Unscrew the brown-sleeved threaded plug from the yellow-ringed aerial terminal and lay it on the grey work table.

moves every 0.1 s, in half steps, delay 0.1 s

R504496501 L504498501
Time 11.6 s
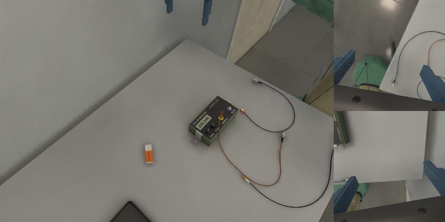C558 R510591384500600500418500558110e607555307 L609596251500600500418500558110e731559225

hold
R502502502500502500500e500506498
R504508501500504498500e502498500 L502496500
R506516501500506498500e505486503
R507524503499510496500e509478504
R510530498499512496500e509474506
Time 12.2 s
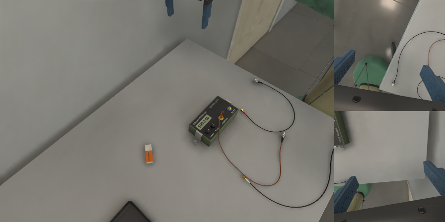C558 R510595384502600500421502562110e608550309 L609596250500600500418500558110e731559225

R511536494499512494500e514464510
R514542489501512494500e517454513
R517546482501512494500e521450514
R521548472501512494500e525446516
R525548463503510495500e528444519
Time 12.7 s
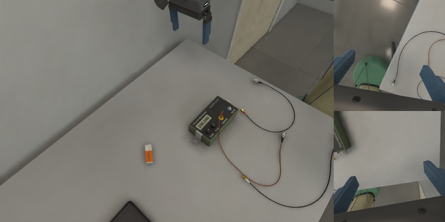C558 R514608380509600499429507570110e614535313 L609596250500600500418500558110e731559225

R528546454503508495500e531442523
R530542445502508498500e529442525
R533536439502506500500e532444527
R535530430e534444528
R538526423502500502500e534448528
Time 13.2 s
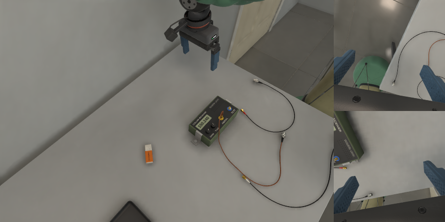C558 R522621364511599501434506575110e625516321 L609596250500600500418500558110e731559225

R538518421501500504500e534450528
R540510423499500506500e532456529
R540504423499498506500e532460527
R539500429499496506500e527468523
R536496432498496509500e525472522
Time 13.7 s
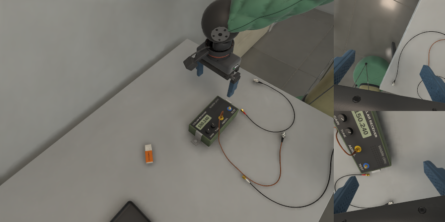C558 R532625343506600502433502574110e636502331 L609596250500600500418500558110e731559225

R532494443497498507500e518478517
R527492452497498505500e513484514
R522494465497498505500e505492507
R516494477e502498502
R508494488498498502500e495504497
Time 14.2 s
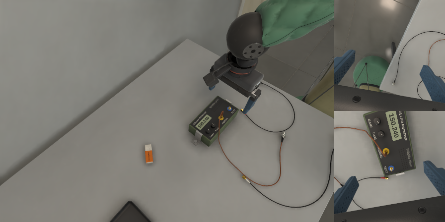C558 R538624331500600500431500573110e643495336 L609596250500600500418500558110e731559225

Re490510492
hold
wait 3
R504494501
hold
hold
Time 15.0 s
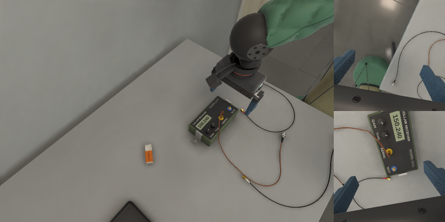C558 R539623330500600500431500572110e643495337 L609596250500600500418500558110e731559225

hold
R496510499500510500460e489534461
R489526494500520500460e488556437
R486542490500524500460e478562437
R489548494500524500460e469552455
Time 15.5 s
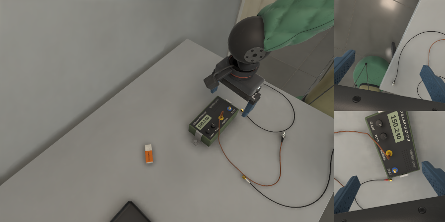C558 R537627329500600500438500578083e642502329 L609596250500600500418500558110e731559225

R494552499500522500460e469546463
R498550502500522502466e471544467
R503544504500524500500
R502536502500522500500
R502526502500512500500
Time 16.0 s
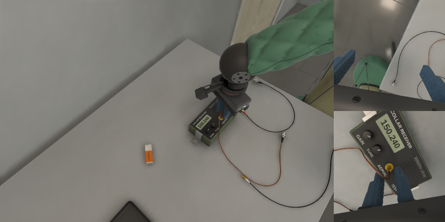C558 R536641328501600500457500590019e637510322 L609596250500600500418500558110e731559225

R502518502500510502500
R502508502500542502500e498536468
R502498500498578500500e509550453
R502496500498592500500e511552453
R500498502500594500500e501534473
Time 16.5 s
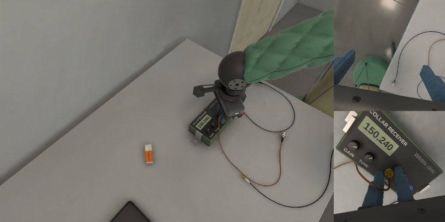C558 R536645328500600500498500600019e640517315 L609596250500600500418500558110e731559225

R500498502500594500500e489512494
R500496502500592500500e490514492
R500496502500592500500e490514492
R502498502500592500500e492518489
R502498502500594500500e492516489
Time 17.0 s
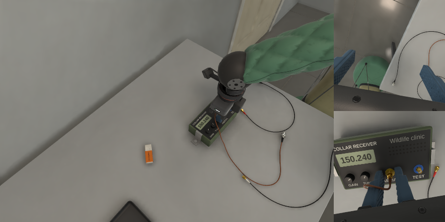C558 R536645328500600500576500565019e640518314 L609596250500600500418500558110e731559225

R502498502500592500500e487508498
R500496502500594500500e492514491
R500496502500592502500e492516489
R502498500500572502500e493518487
R502496502500534500500
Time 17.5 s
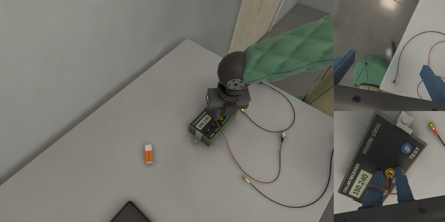C558 R536645328500600500599500484019e640518314 L609596250500600500418500558110e731559225

hold
hold
R500498502498500500500
hold
hold
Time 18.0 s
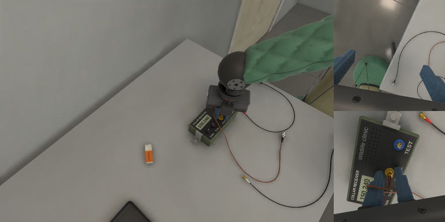C558 R536645328500600500597500476019e640518314 L609596250500600500418500558110e731559225

hold
R502494502
R504492501500500500481
hold
hold
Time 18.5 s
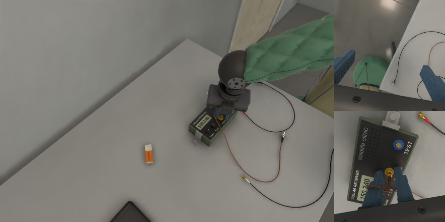C558 R536644328500600500597500476008e640518314 L609596250500600500418500558110e731559225

hold
hold
hold
R502496502500454500500e480492514
R502496502500406500500e466470537
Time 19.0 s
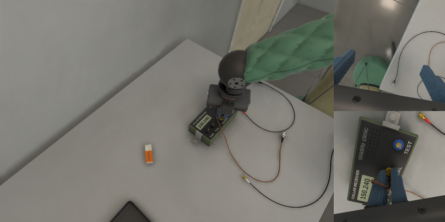C558 R536644328500600500599500490008e639516316 L609596250500600500418500558110e731559225

R502496502500390500500e458462549
R502496502500388500500e454460556
R502496502500390498500e448462559
R502496502500390498500e445466562
R502494502500388498500e456478547
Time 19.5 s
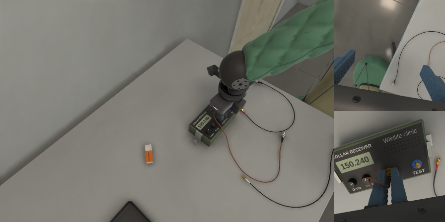C558 R536644328500600501559500581008e630502333 L609596250500600500418500558110e731559225

R502494502498390498500e475498517
R502494500500390498500e487510494
R502494500500388500500e491514487
R502494500500390500500e493514487
R502494502500388500500e491514487
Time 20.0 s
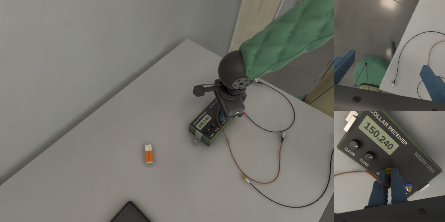C558 R536644328500600500460500592008e627500337 L609596250500600500418500558110e731559225

R502494502500388500500e493514485
R502492502500388500500e493514487
R502492502500388500500e493514487
R502492502500392500500e493514485
R502492502500392500500e493514485
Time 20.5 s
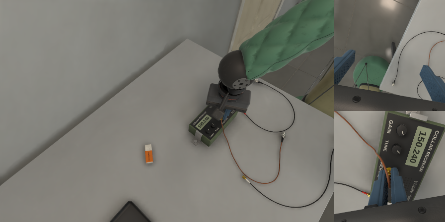C558 R536644328500600500401500510008e627500337 L609596250500600500418500558110e731559225

R502492502500390500500e493514485
R502492502500388500500e493514487
R502492502500390500500e495514487
R502492502500392500500e495514485
R502492502500398500500e495514485
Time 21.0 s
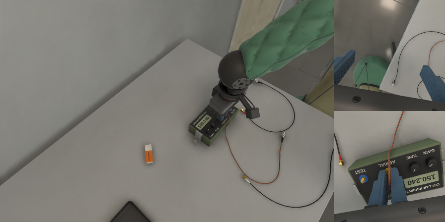C558 R536644328501600500441501419008e627500337 L609596250500600500418500558110e731559225

R502492502500436500500e493514487
Re493514487
hold
hold
R502492502500500500510
hold
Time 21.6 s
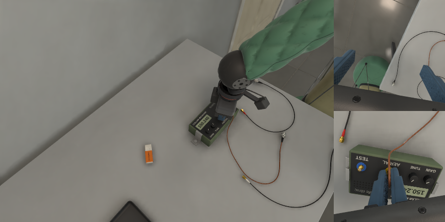C558 R536644328500600500466500406008e627500338 L609596250500600500418500558110e731559225

R502492502
hold
R502498500500508500500
R502498500500546502500
R502498502500588502500
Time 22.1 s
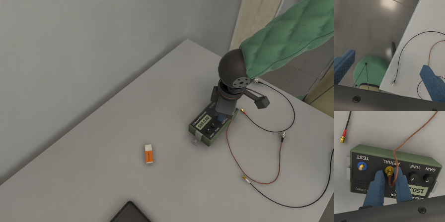C558 R536643329501600500460500409018e630501334 L609596250500600500418500558110e731559225

R504496499500606500500e531562419
R502496500500610500500
R500498502500610500500e527568428
R502498502500608500500e520560443
R502498502500604500500e506538466
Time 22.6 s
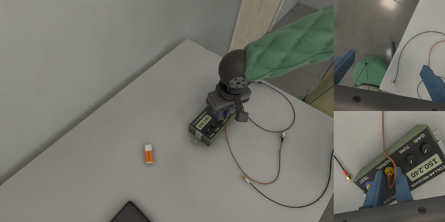C558 R536643328500600500401500485018e639515317 L609597250500600500418500558110e731559225

R500498502500598502500e493518487
R500496502500598502500e492514489
R500496502500596500500e490514492
R500498502500596500500e487512494
R500498502500596500500e490518490
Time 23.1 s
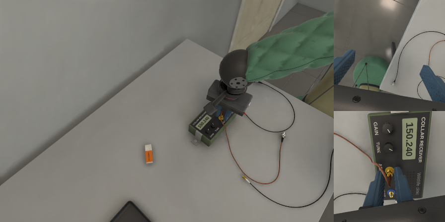C558 R536643328500600500430500571018e640515316 L609596250500600500418500558110e731559225

R502498502498594500500e490514492
R502498502498596500500e489512494
R500496502500596500500e492516489
R500496502500598500500e490514492
R502498500500596500500e491512494
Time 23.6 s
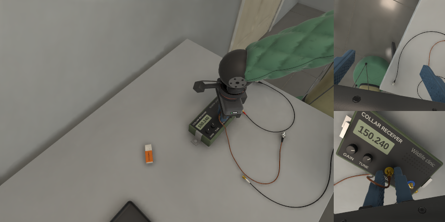C558 R536644328500600500513500599018e640516316 L609596250500600500418500558110e731559225

R502498502500594500500e492516489
R502498502500596500500e490514492
R500496502500596500500e490512492
R500496502500596500500e492516489
R502498502500590500500e495520487
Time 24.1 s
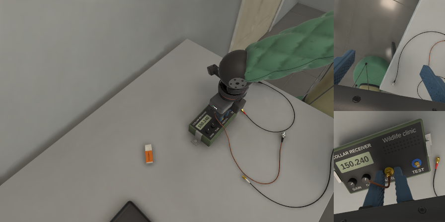C558 R536644328500600500586500550018e640516316 L609596250500600500418500558110e731559225

R502498502500558500500
hold
hold
R500498502500500502483
hold
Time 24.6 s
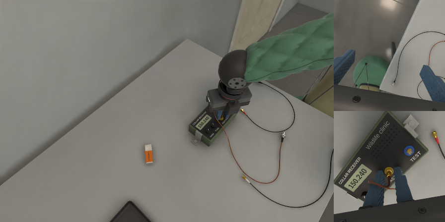C558 R536644328500600500598500518018e641517314 L609596250500600500418500558110e731559225

hold
hold
hold
hold
R502496502500454498500e473486519
R502496502500408498500e460462544
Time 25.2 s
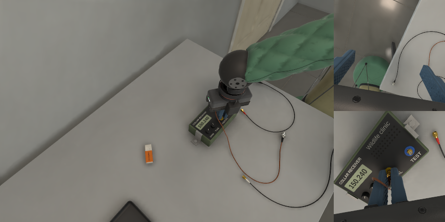C558 R536644328500600501598500522008e640516316 L609596250500600500418500558110e731559225

R502496502498388498500e453456554
R502496502498388498500e452460556
R502496502500390498500e449462561
R502496502500390500500
R502496502498392498500e462484538
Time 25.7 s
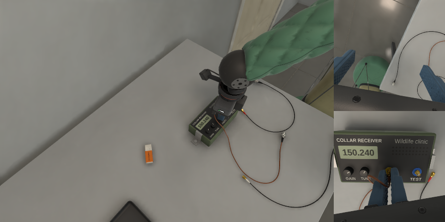C558 R536644328500600501531499595008e630501334 L609596250500600500418500558110e731559225

R502496500500392498500e476502511
R502494500500388500500e487510494
R502494500500388500500e491514487
R502494502500390500500e491514487
R502494502500390500500e493514487
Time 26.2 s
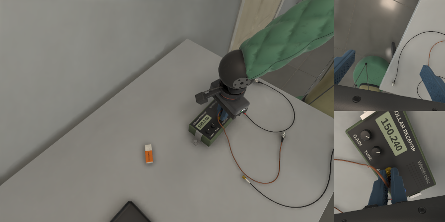C558 R536644328500600500434500575008e627500337 L609596250500600500418500558110e731559225

R502494502500390500500e493514487
R502494502500390500500e493514485
R502494502500388500500e493514485
R502494502500388500500e493514485
R502492502500388500500e493514485
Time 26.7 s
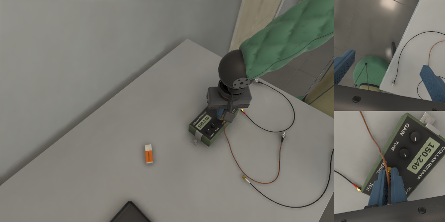C558 R536644328500600500402500480008e627500337 L609596250500600500418500558110e731559225

R502492502500390500500e493514487
R502492502500392500500e493514487
R502492502500396502500e495514487
R502492502500434502500e493514485
R502492502500476500500e493516485
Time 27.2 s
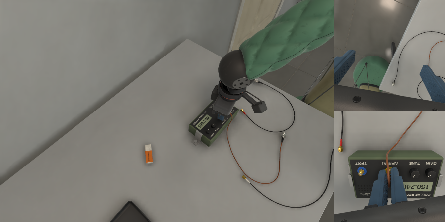C558 R536644328500600500463500407008e628499338 L609596250500600500418500558110e731559225

hold
hold
R502492502500502500510
hold
hold
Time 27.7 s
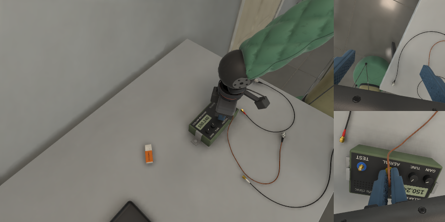C558 R536643328501600500466500406018e628499337 L609596250500600500418500558110e731559225

hold
R502498500500506500500
R502500500500546500500
R502498500500588502500e527552428
R502498500500606502500
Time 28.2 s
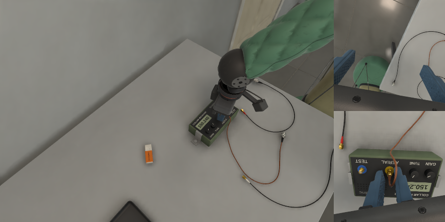C558 R536643328500600500436500423018e632504330 L609596250500600500418500558110e731559225

R502496502500608500500
R502498502500610500500e527568428
R502498502500608500500e520558443
R500498502500604500500e506538466
R500498502500598500500e493518487
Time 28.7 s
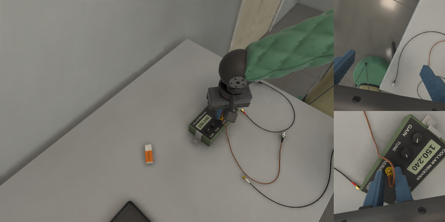C558 R536643328500600500401500515018e640516316 L609596250500600500418500558110e731559225

R500496502500596500500e492516489
R500498502500598500500e490514490
R502498502500596500500e489512494
R502498502500596500500e492514491
R500498502500594500500e492514491
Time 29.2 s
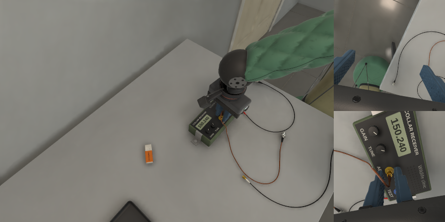C558 R536644328500600500459500591018e640516316 L609596250500600500418500558110e731559225

R500496502500594500500e489512494
R500496502500596500500e492516489
R502498502500596500500e490514492
R502498502500594500500e491510494
R500498502500596500500e492516489
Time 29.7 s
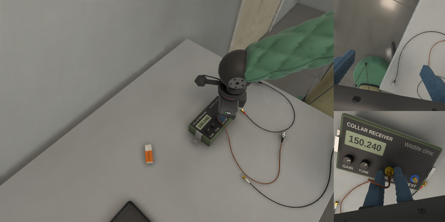C558 R536644328500600500538500593018e640516316 L609596250500600500418500558110e731559225

R500498500500598502500e490514492
R502498500500596502500e490512492
R502496502498594500500e492516489
R502498502498590500500e493522485
R500498502500560500500
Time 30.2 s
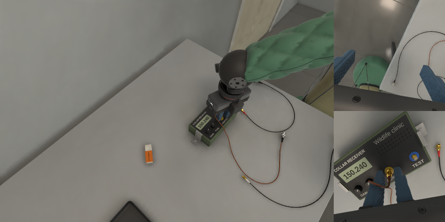C558 R536644328500600500596500527018e640516315 L609596250500600500418500558110e731559225

R500496502500522500500e492518489
hold
R502498502500500500483
hold
hold
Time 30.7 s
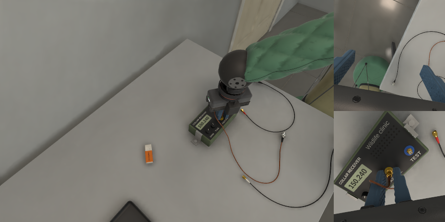C558 R536644328500600500598500517008e640517315 L609596250500600500418500558110e731559225

hold
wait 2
R500496502500452500500e476490515
R500496502500406500500e463468540
R501496504500392500500e457460551
R500496502498388500500
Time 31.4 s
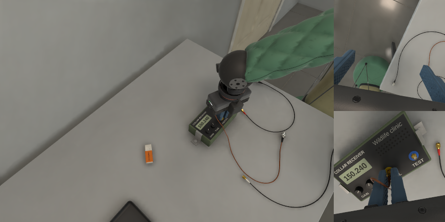C558 R536644328500600501581500559008e636509323 L609596250500600500418500558110e731559225

R500496502498390498500e448462559
R500496502500390498500e447466561
R500494502500388500500e461482540
R500494502500390500500e481502510
R502494500500390500500e490512492
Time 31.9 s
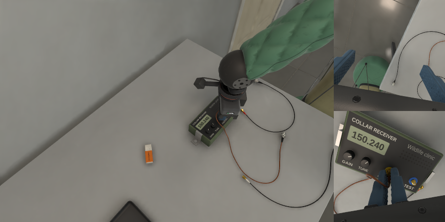C558 R536644328500600500489500599008e627500337 L609596250500600500418500558110e731559225

R502494500500390500500e493514485
R500494500500392500500e493514485
R500494502500390500500e493514487
R500494500500392500500e493514487
R502494500500392500500e493514485
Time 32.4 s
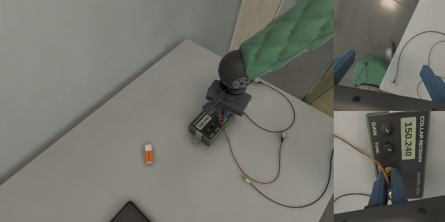C558 R536644328500600500409500541008e627500338 L609596250500600500418500558110e731559225

R502492500498390500500e495514485
R502492500498390500500e495514487
R502492500500388502500e493514487
R502492500500388502500e493514487
R502492500500388500500e491514487
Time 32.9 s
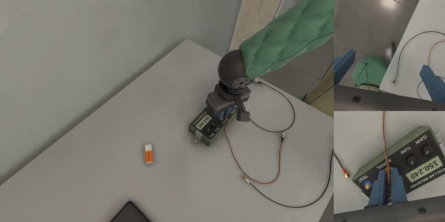C558 R536644328500600500419500442008e628500337 L609596250500600500418500558110e731559225

R502492500500396500500e491514487
R502492502498436500500e493512487
R502492502498478500500e493514487
Re493514487
hold
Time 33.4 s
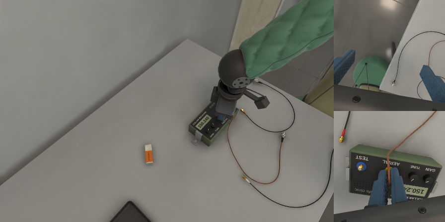C558 R536644328500600500466500406008e628500337 L609596250500600500418500558110e731559225

R502492500500500500510
hold
hold
hold
R504496501500508500500
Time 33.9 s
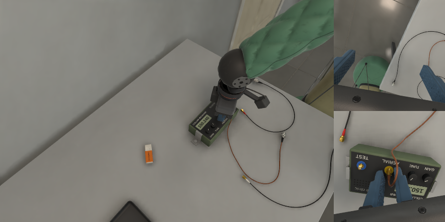C558 R536643328500600500466500406018e628499337 L609596250500600500418500558110e731559225

R502498502500546500500
R502500502500588500500e525552428
R502498500500606500500
R502496500500608500500e532566423
R502498502502608502500e529566427
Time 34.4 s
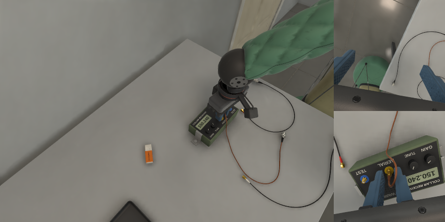C558 R536643328500600500410500456018e636510323 L609597250500600500418500558110e731559225

R503498504502608500500e521560439
R502498502500604500500e505540464
R500498502500598500500e492518489
R500496502500596500500e492516489
R500498502500596500500e490514490
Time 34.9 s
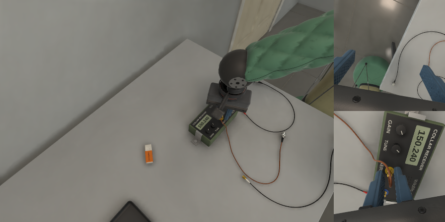C558 R536643328500600500413500549018e640516316 L609596250500600500418500558110e731559225

R502498502500594500500e489512494
R500498502500596500500e492516491
R500498502500596500500e492514491
R502496502500594502500e491510494
R502496502500594502500e492514489
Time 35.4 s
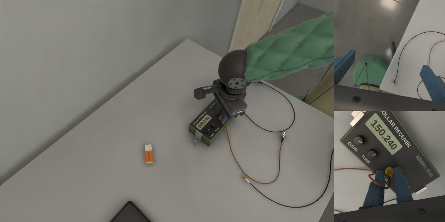C558 R536643328500600500486500599018e640515316 L609596250500600500418500558110e731559225

R502498500498594500500e490514492
R500498500498596500500e489514494
R500498502500596500500e490518490
R500498502500596500500e490514492
R502498502500598500500e488512492
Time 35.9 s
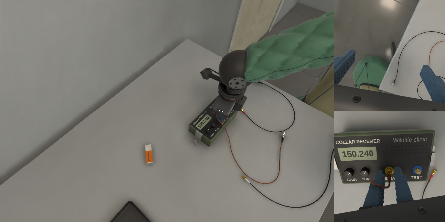C558 R536644328500600500569500572018e640516316 L609596250500600500418500558110e731559225

R502498502500596500500e492516489
R502498502500590500500e495520485
R500498502500558500500
R500496502500520500500
hold
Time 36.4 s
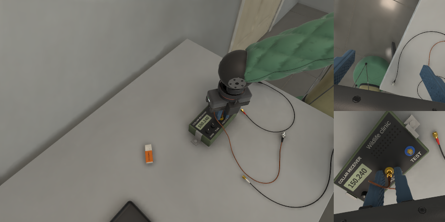C558 R536644328500600500598500518018e640517314 L609596250500600500418500558110e731559225

R502498502500500500483
hold
hold
hold
hold
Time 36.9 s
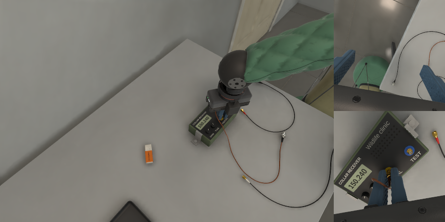C558 R536644328500600500598500518008e640517314 L609596250500600500418500558110e731559225

hold
R502496502500454500500e477486519
R502496502500406500500e464464544
R501496504498390500500e455458553
R500496502498390498500e452460556
R500496502500390498500e448464559
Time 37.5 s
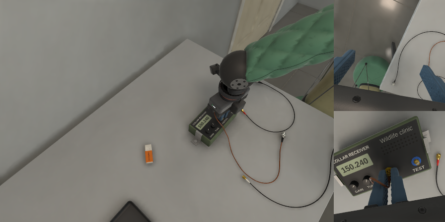C558 R536644328499600500567500574008e634506327 L609596250500600500418500558110e731559225

R502494502500390498500
R502494502498390500500e463482540
R502494502498390500500e478500512
R502494500500388500500e487512494
R502494500502390500500e491516485
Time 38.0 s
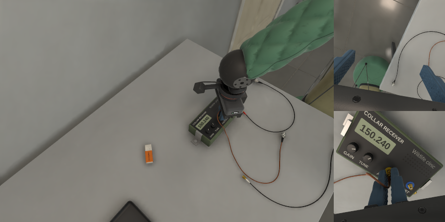C558 R536644328500600500469500595008e628500337 L609596250500600500418500558110e731559225

R502494500500392500500e491514485
R500494502500392500500e491514487
R500494502500390500500e493514487
R502492502500388500500e493514485
R502492500500388500500e495514485
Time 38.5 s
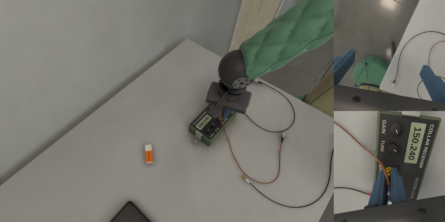C558 R536644328500600500402500521008e627500338 L609596250500600500418500558110e731559225

R502492500500390500500e495514485
R502492500500392500500e493514487
R502492502498390500500e493512487
R502492502498390500500e493514487
R502492502500398502500e495514487
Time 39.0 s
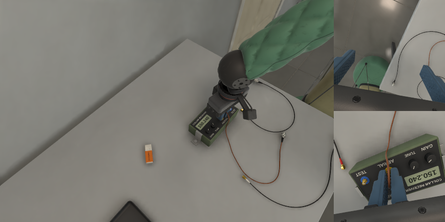C558 R536644328501600500433500426008e627500337 L609596250500600500418500558110e731559225

R502492500500436502500e495514487
R502492500500478500500e491514487
Re491514487
hold
R502492502500500500510
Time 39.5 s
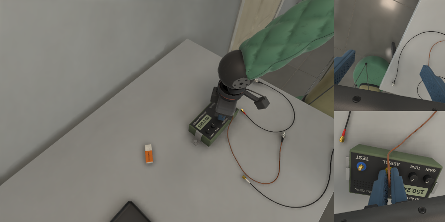C558 R536644328500600500466500406008e627500337 L609596250500600500418500558110e731559225

hold
hold
hold
R502498500500508502500
R502498500500546502500
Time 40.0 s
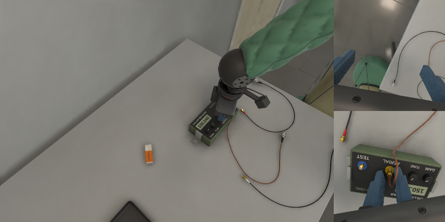C558 R536643328500600500464500407018e628500337 L609596250500600500418500558110e731559225

R504498501500588500500
R504498501500608500500e530562421
R502496500500610500500
R500496502500608500500e525566430
R500498502500608502500e521560439
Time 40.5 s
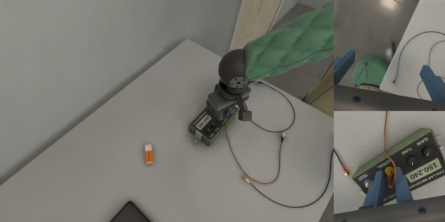C558 R536643328500600500403501474018e638512320 L609596250500600500418500558110e731559225

R502498502500606502500e505538464
R502498502500600500500e493518487
R500498502498596500500e490518490
R500498502500594500500e490516490
R500496502500596500500e489512494
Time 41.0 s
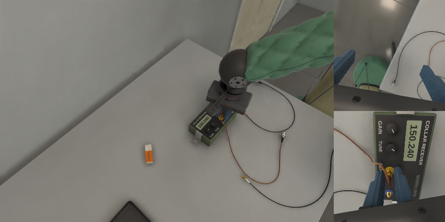C558 R536643328500600500424500564018e640516316 L609596250500600500418500558110e731559225

R500496502500594500500e490516492
R502498502500596500500e490514492
R502498500500594500500e489512494
R500496502500598500500e492516489
R500496502500594500500e490514492
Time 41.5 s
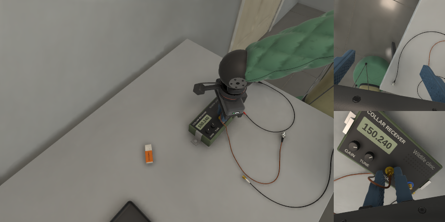C558 R536643328500600500504500600018e640516316 L609596250500600500418500558110e731559225

R502498502500594500500e490512492
R502498502498596502500e492516489
R502498502500598502500e491512494
R500496502500596500500e489514494
R500496502500596500500e490518490
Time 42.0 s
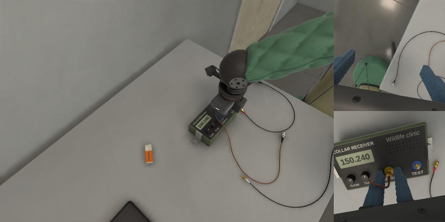C558 R536643328500600500581500559018e640516316 L609596250500600500418500558110e731559225

R502498502500592500500e493520485
R502498502500560500500
hold
hold
R500496502498500500483
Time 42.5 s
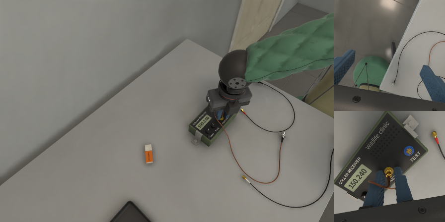C558 R536644328500600500598500518018e641517315 L609596250500600500418500558110e731559225

hold
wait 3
R502498500
hold
hold
R502498502500454500500e477490517
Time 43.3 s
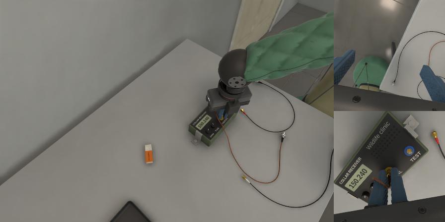C558 R536643328500600500598500518008e640517315 L609596250500600500418500558110e731559225

R502498502500406500500e463466540
R502498502500392500500e457460551
R502498502500390498500e452460556
R502496502500388498500
R502496502498388498500e447466563
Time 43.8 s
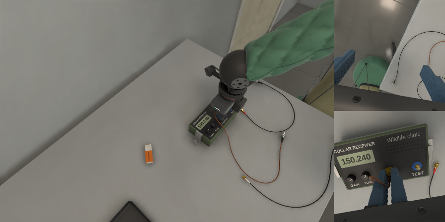C558 R536643328500600501550499587008e632504330 L609596250500600500418500558110e731559225

R502496500498390498500e458480545
R502496502500390498500e476500513
R502496500500392500500e488512492
R502496500500392500500e491514487
R502496502500392500500e493514485
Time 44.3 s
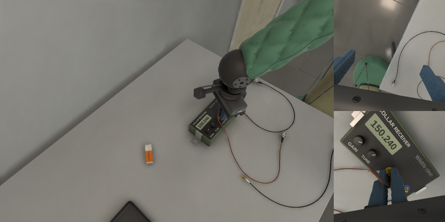C558 R536643328500600500450500587008e628500337 L609596250500600500418500558110e731559225

R502494502500388500500e493514487
R502494502500390500500e493514487
R502494502500388500500e493514485
R502494502500388500500e493514485
R502494502500392500500e493514485
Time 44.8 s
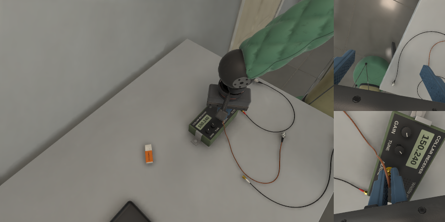C558 R536643328500600500400500500008e628499338 L609596250500600500418500558110e731559225

R502494502500390500500e493514487
R502494502500390502500e493514487
R502494502500388500500e493514487
R500494502500398500500e491514485
R500492502500436500500e493514485
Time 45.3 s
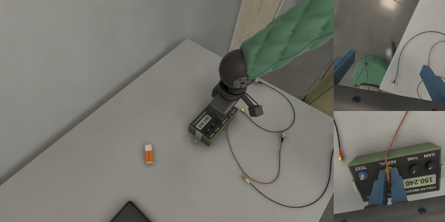C558 R536643328500600500449501414008e628499338 L609596250500600500418500558110e731559225

R500494502500476500500e493514487
hold
hold
R502494502500502502510
hold
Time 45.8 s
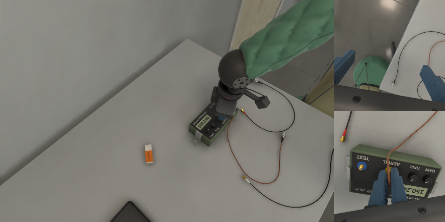C558 R536643328500600500467500406008e628500337 L609596250500600500418500558110e731559225

hold
hold
R502496500500508500500
R502496500500546500500
R502498502500588500500
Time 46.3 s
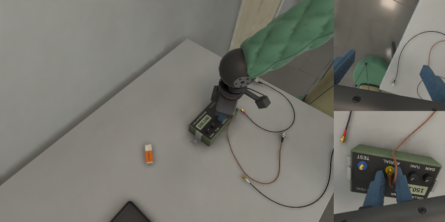C558 R536643328500600500459500409018e630501334 L609596250500600500418500558110e731559225

R502498500500606500500e528560421
R502498500500610500500
R500498502500612502500e527568428
R502498502500608502500e521560441
R502496502500602500500e506538466
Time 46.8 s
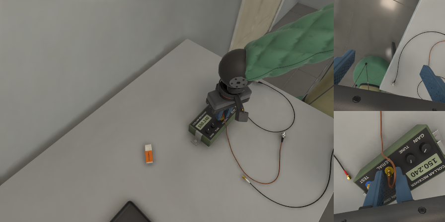C558 R536643328500600500401500485018e640514317 L609597250500600500418500558110e731559225

R500498502500598500500e491518487
R500498502500596500500e490516490
R500498502500596500500e490516490
R500498502500596500500e488514492
R500498502498596500500e492516489
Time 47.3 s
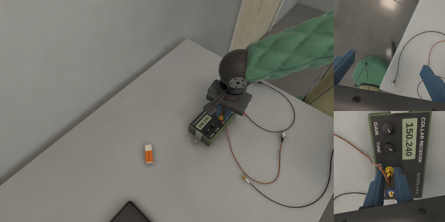C558 R536643328500600500430500571018e640515316 L609596250500600500418500558110e731559225

R502496502498594500500e492514491
R502498502500596500500e491512494
R500498502500596500500e492516489
R500498502500596500500e490512492
R502496502500594500500e489510494
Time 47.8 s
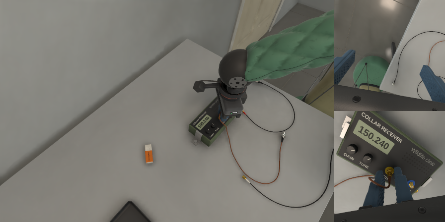C558 R536643328500600500513500599018e640516316 L609596250500600500418500558110e731559225

R502496502500594500500e492516489
R502498502500594500500e490514492
R500498502500598500500e491514494
R500498502500596500500e492516489
R502498500500590500500e495520485
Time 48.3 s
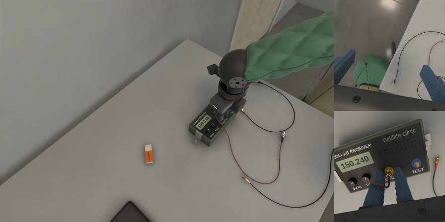C558 R536644328500600500586500551018e640516316 L609596250500600500418500558110e731559225

R502496500500558500500
R502498502500522500500
Re491512494
R500498502500500502483
hold
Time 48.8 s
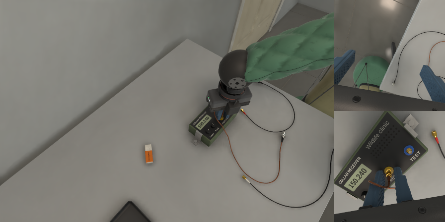C558 R536644328500600500598500518018e641517315 L609596250500600500418500558110e731559225

hold
hold
hold
hold
R502496502500454500500e475490517
R502496502500406500500
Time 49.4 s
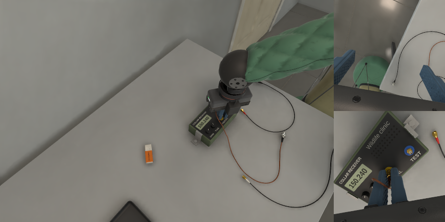C558 R536644328500600501597500523008e640515317 L609596250500600500418500558110e731559225

R500496502498392498500e455460551
R500496502500392498500e448458559
R500496502500390498500
R502496502498388498500e449466561
R502496502498388500500e460480544
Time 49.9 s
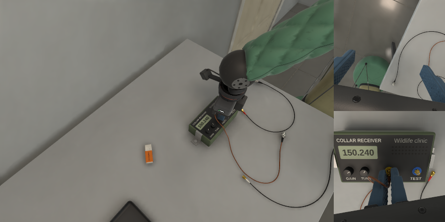C558 R536644328500600501531500595008e629501334 L609596250500600500418500558110e731559225

R500494502500388500500e478500512
R502494500500390500500e488512492
R502494500500392500500e491514487
R502494500500390500500e493514485
R500494502500392500500e493514485
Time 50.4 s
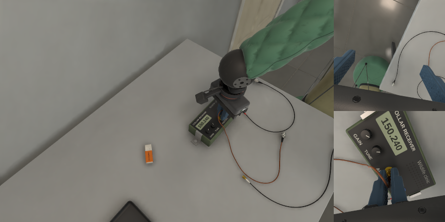C558 R536644328500600500433500574008e628500337 L609596250500600500418500558110e731559225

R500494502500390500500e493514487
R502494502500388500500e493514487
R502492500500392502500e495514485
R502492500500392500500e493514485
R502492500500388500500e493514487
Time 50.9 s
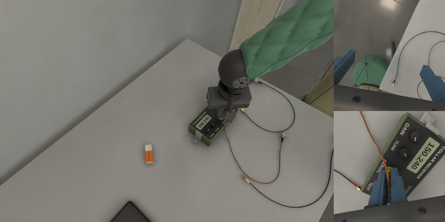C558 R536643328500600500402500479008e627500337 L609596250500600500418500558110e731559225

R502492502498390500500e494514489
R502492502498390500500e493514487
R502492502500396500500e493514487
R502494500500434502500e493514485
hold
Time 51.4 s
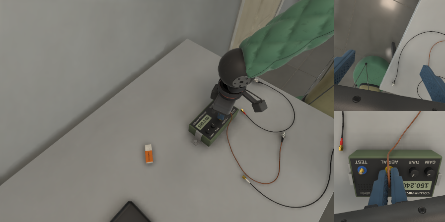C558 R536643328500600500462500407008e628499338 L609596250500600500418500558110e731559225

hold
R502498502
R502496502
R502490502500500500500
R502486502
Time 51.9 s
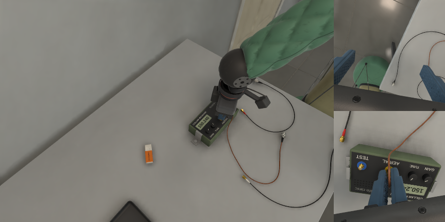C558 R536642328500600500466500406008e628499338 L609596250500600500418500558110e731559225

R502480502
R502474502
R502472500
R502474500
R502484502
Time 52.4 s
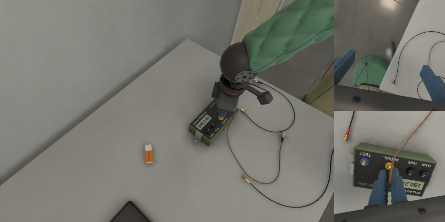C558 R536637328500600500466500406008e632497338 L609596250500600500418500558110e731559225

hold
hold
hold
R502496502
R500496500
R488494490503504506500
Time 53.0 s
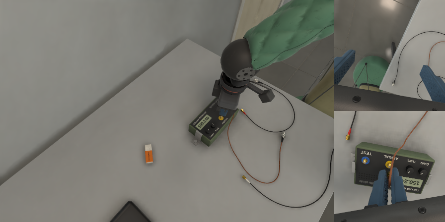C558 R535636328500600500466500406008e632497338 L609596250500600500418500558110e731559225

R471494477507508513500
R456494460509508515500
R443492448509508515500e496562436
R437492445507508517500
R437492445505508517500
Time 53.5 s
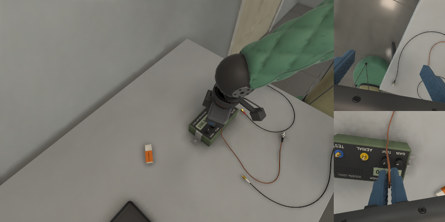C558 R523635317488599508459502409008e634508325 L609597250500600500418500558110e731559225

R439490447507508517500
R439492447507508515500e497598421
R439502447507508515500
R443516448507508517500
R449536459507508517500
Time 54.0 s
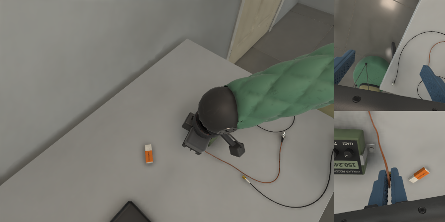C558 R505636302475595516451502413008e634529308 L609596250500600500418500558110e731559225

R462554471507508517500
R474560483507510517500e483592456
R484556491507510515500e491588461
R487546496507508515500e497586464
R491538498507506515500e502580467
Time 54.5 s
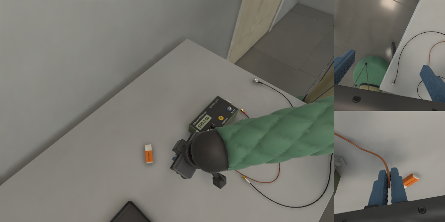C558 R498653296463589526443501418008e633549298 L609596250500600500418500558110e731559225

R494528499504504509500
R498520498501502504500
R498510500
hold
hold
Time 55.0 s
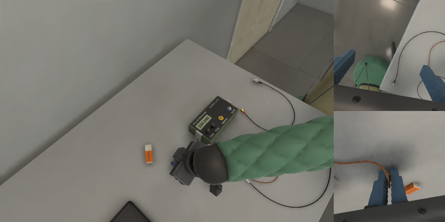C558 R497657296460587528442500418008e634555295 L609596250500600500418500558110e731559225

R502496502
R502496502500500500528
hold
hold
R500498502
R500496502
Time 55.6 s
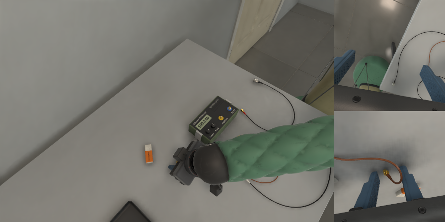C558 R497657296460587528442500418036e634555295 L609596250500600500418500558110e731559225

R502482502
R502466502
R504446499e497490505
R504432499500500500540e494474511
R506420499500500500540e495466515
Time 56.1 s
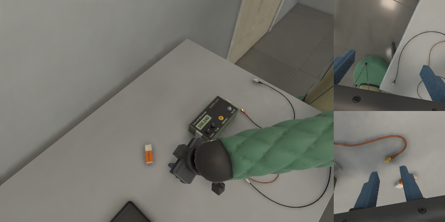C558 R498647295460587528442500418043e636549297 L609596250500600500418500558110e731559225

R506412499500500500540e494456522
R506410499500500500540e493452526
R504412499500500500535e489454527
R504422499e488462525
R504438499e490482514
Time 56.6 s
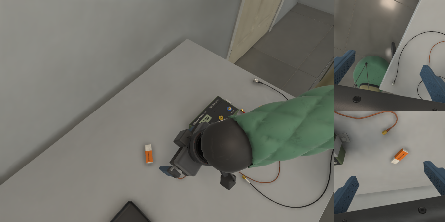C558 R499624295460587528442500418110e638532305 L609596250500600500418500558110e731559225

R502462500
hold
hold
hold
R503496504
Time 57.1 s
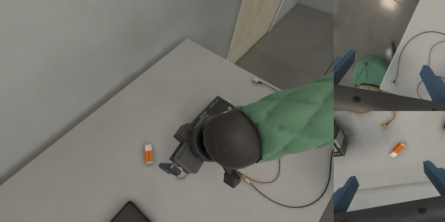C558 R499620294460587528442500418110e639530306 L609596250500600500418500558110e731559225

hold
hold
R503496504
hold
hold
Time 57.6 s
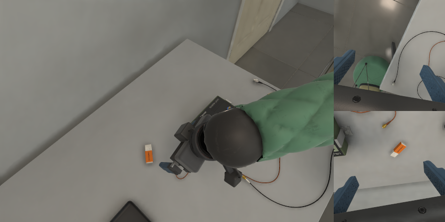C558 R499620295460587528442500418110e639530306 L609596250500600500418500558110e731559225

hold
hold
hold
hold
hold
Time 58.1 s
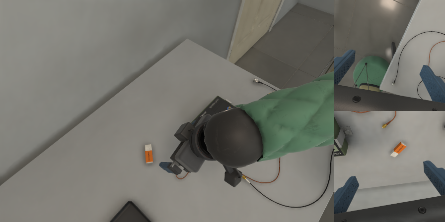C558 R499620295460587528442500418110e639530306 L609596250500600500418500558110e731559225

hold
hold
hold
hold
hold
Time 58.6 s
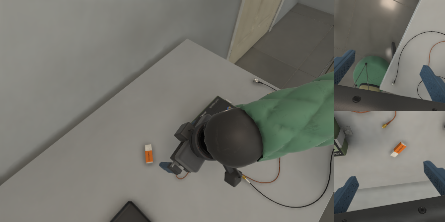C558 R499620295460587528442500418110e639530306 L609596250500600500418500558110e731559225

done
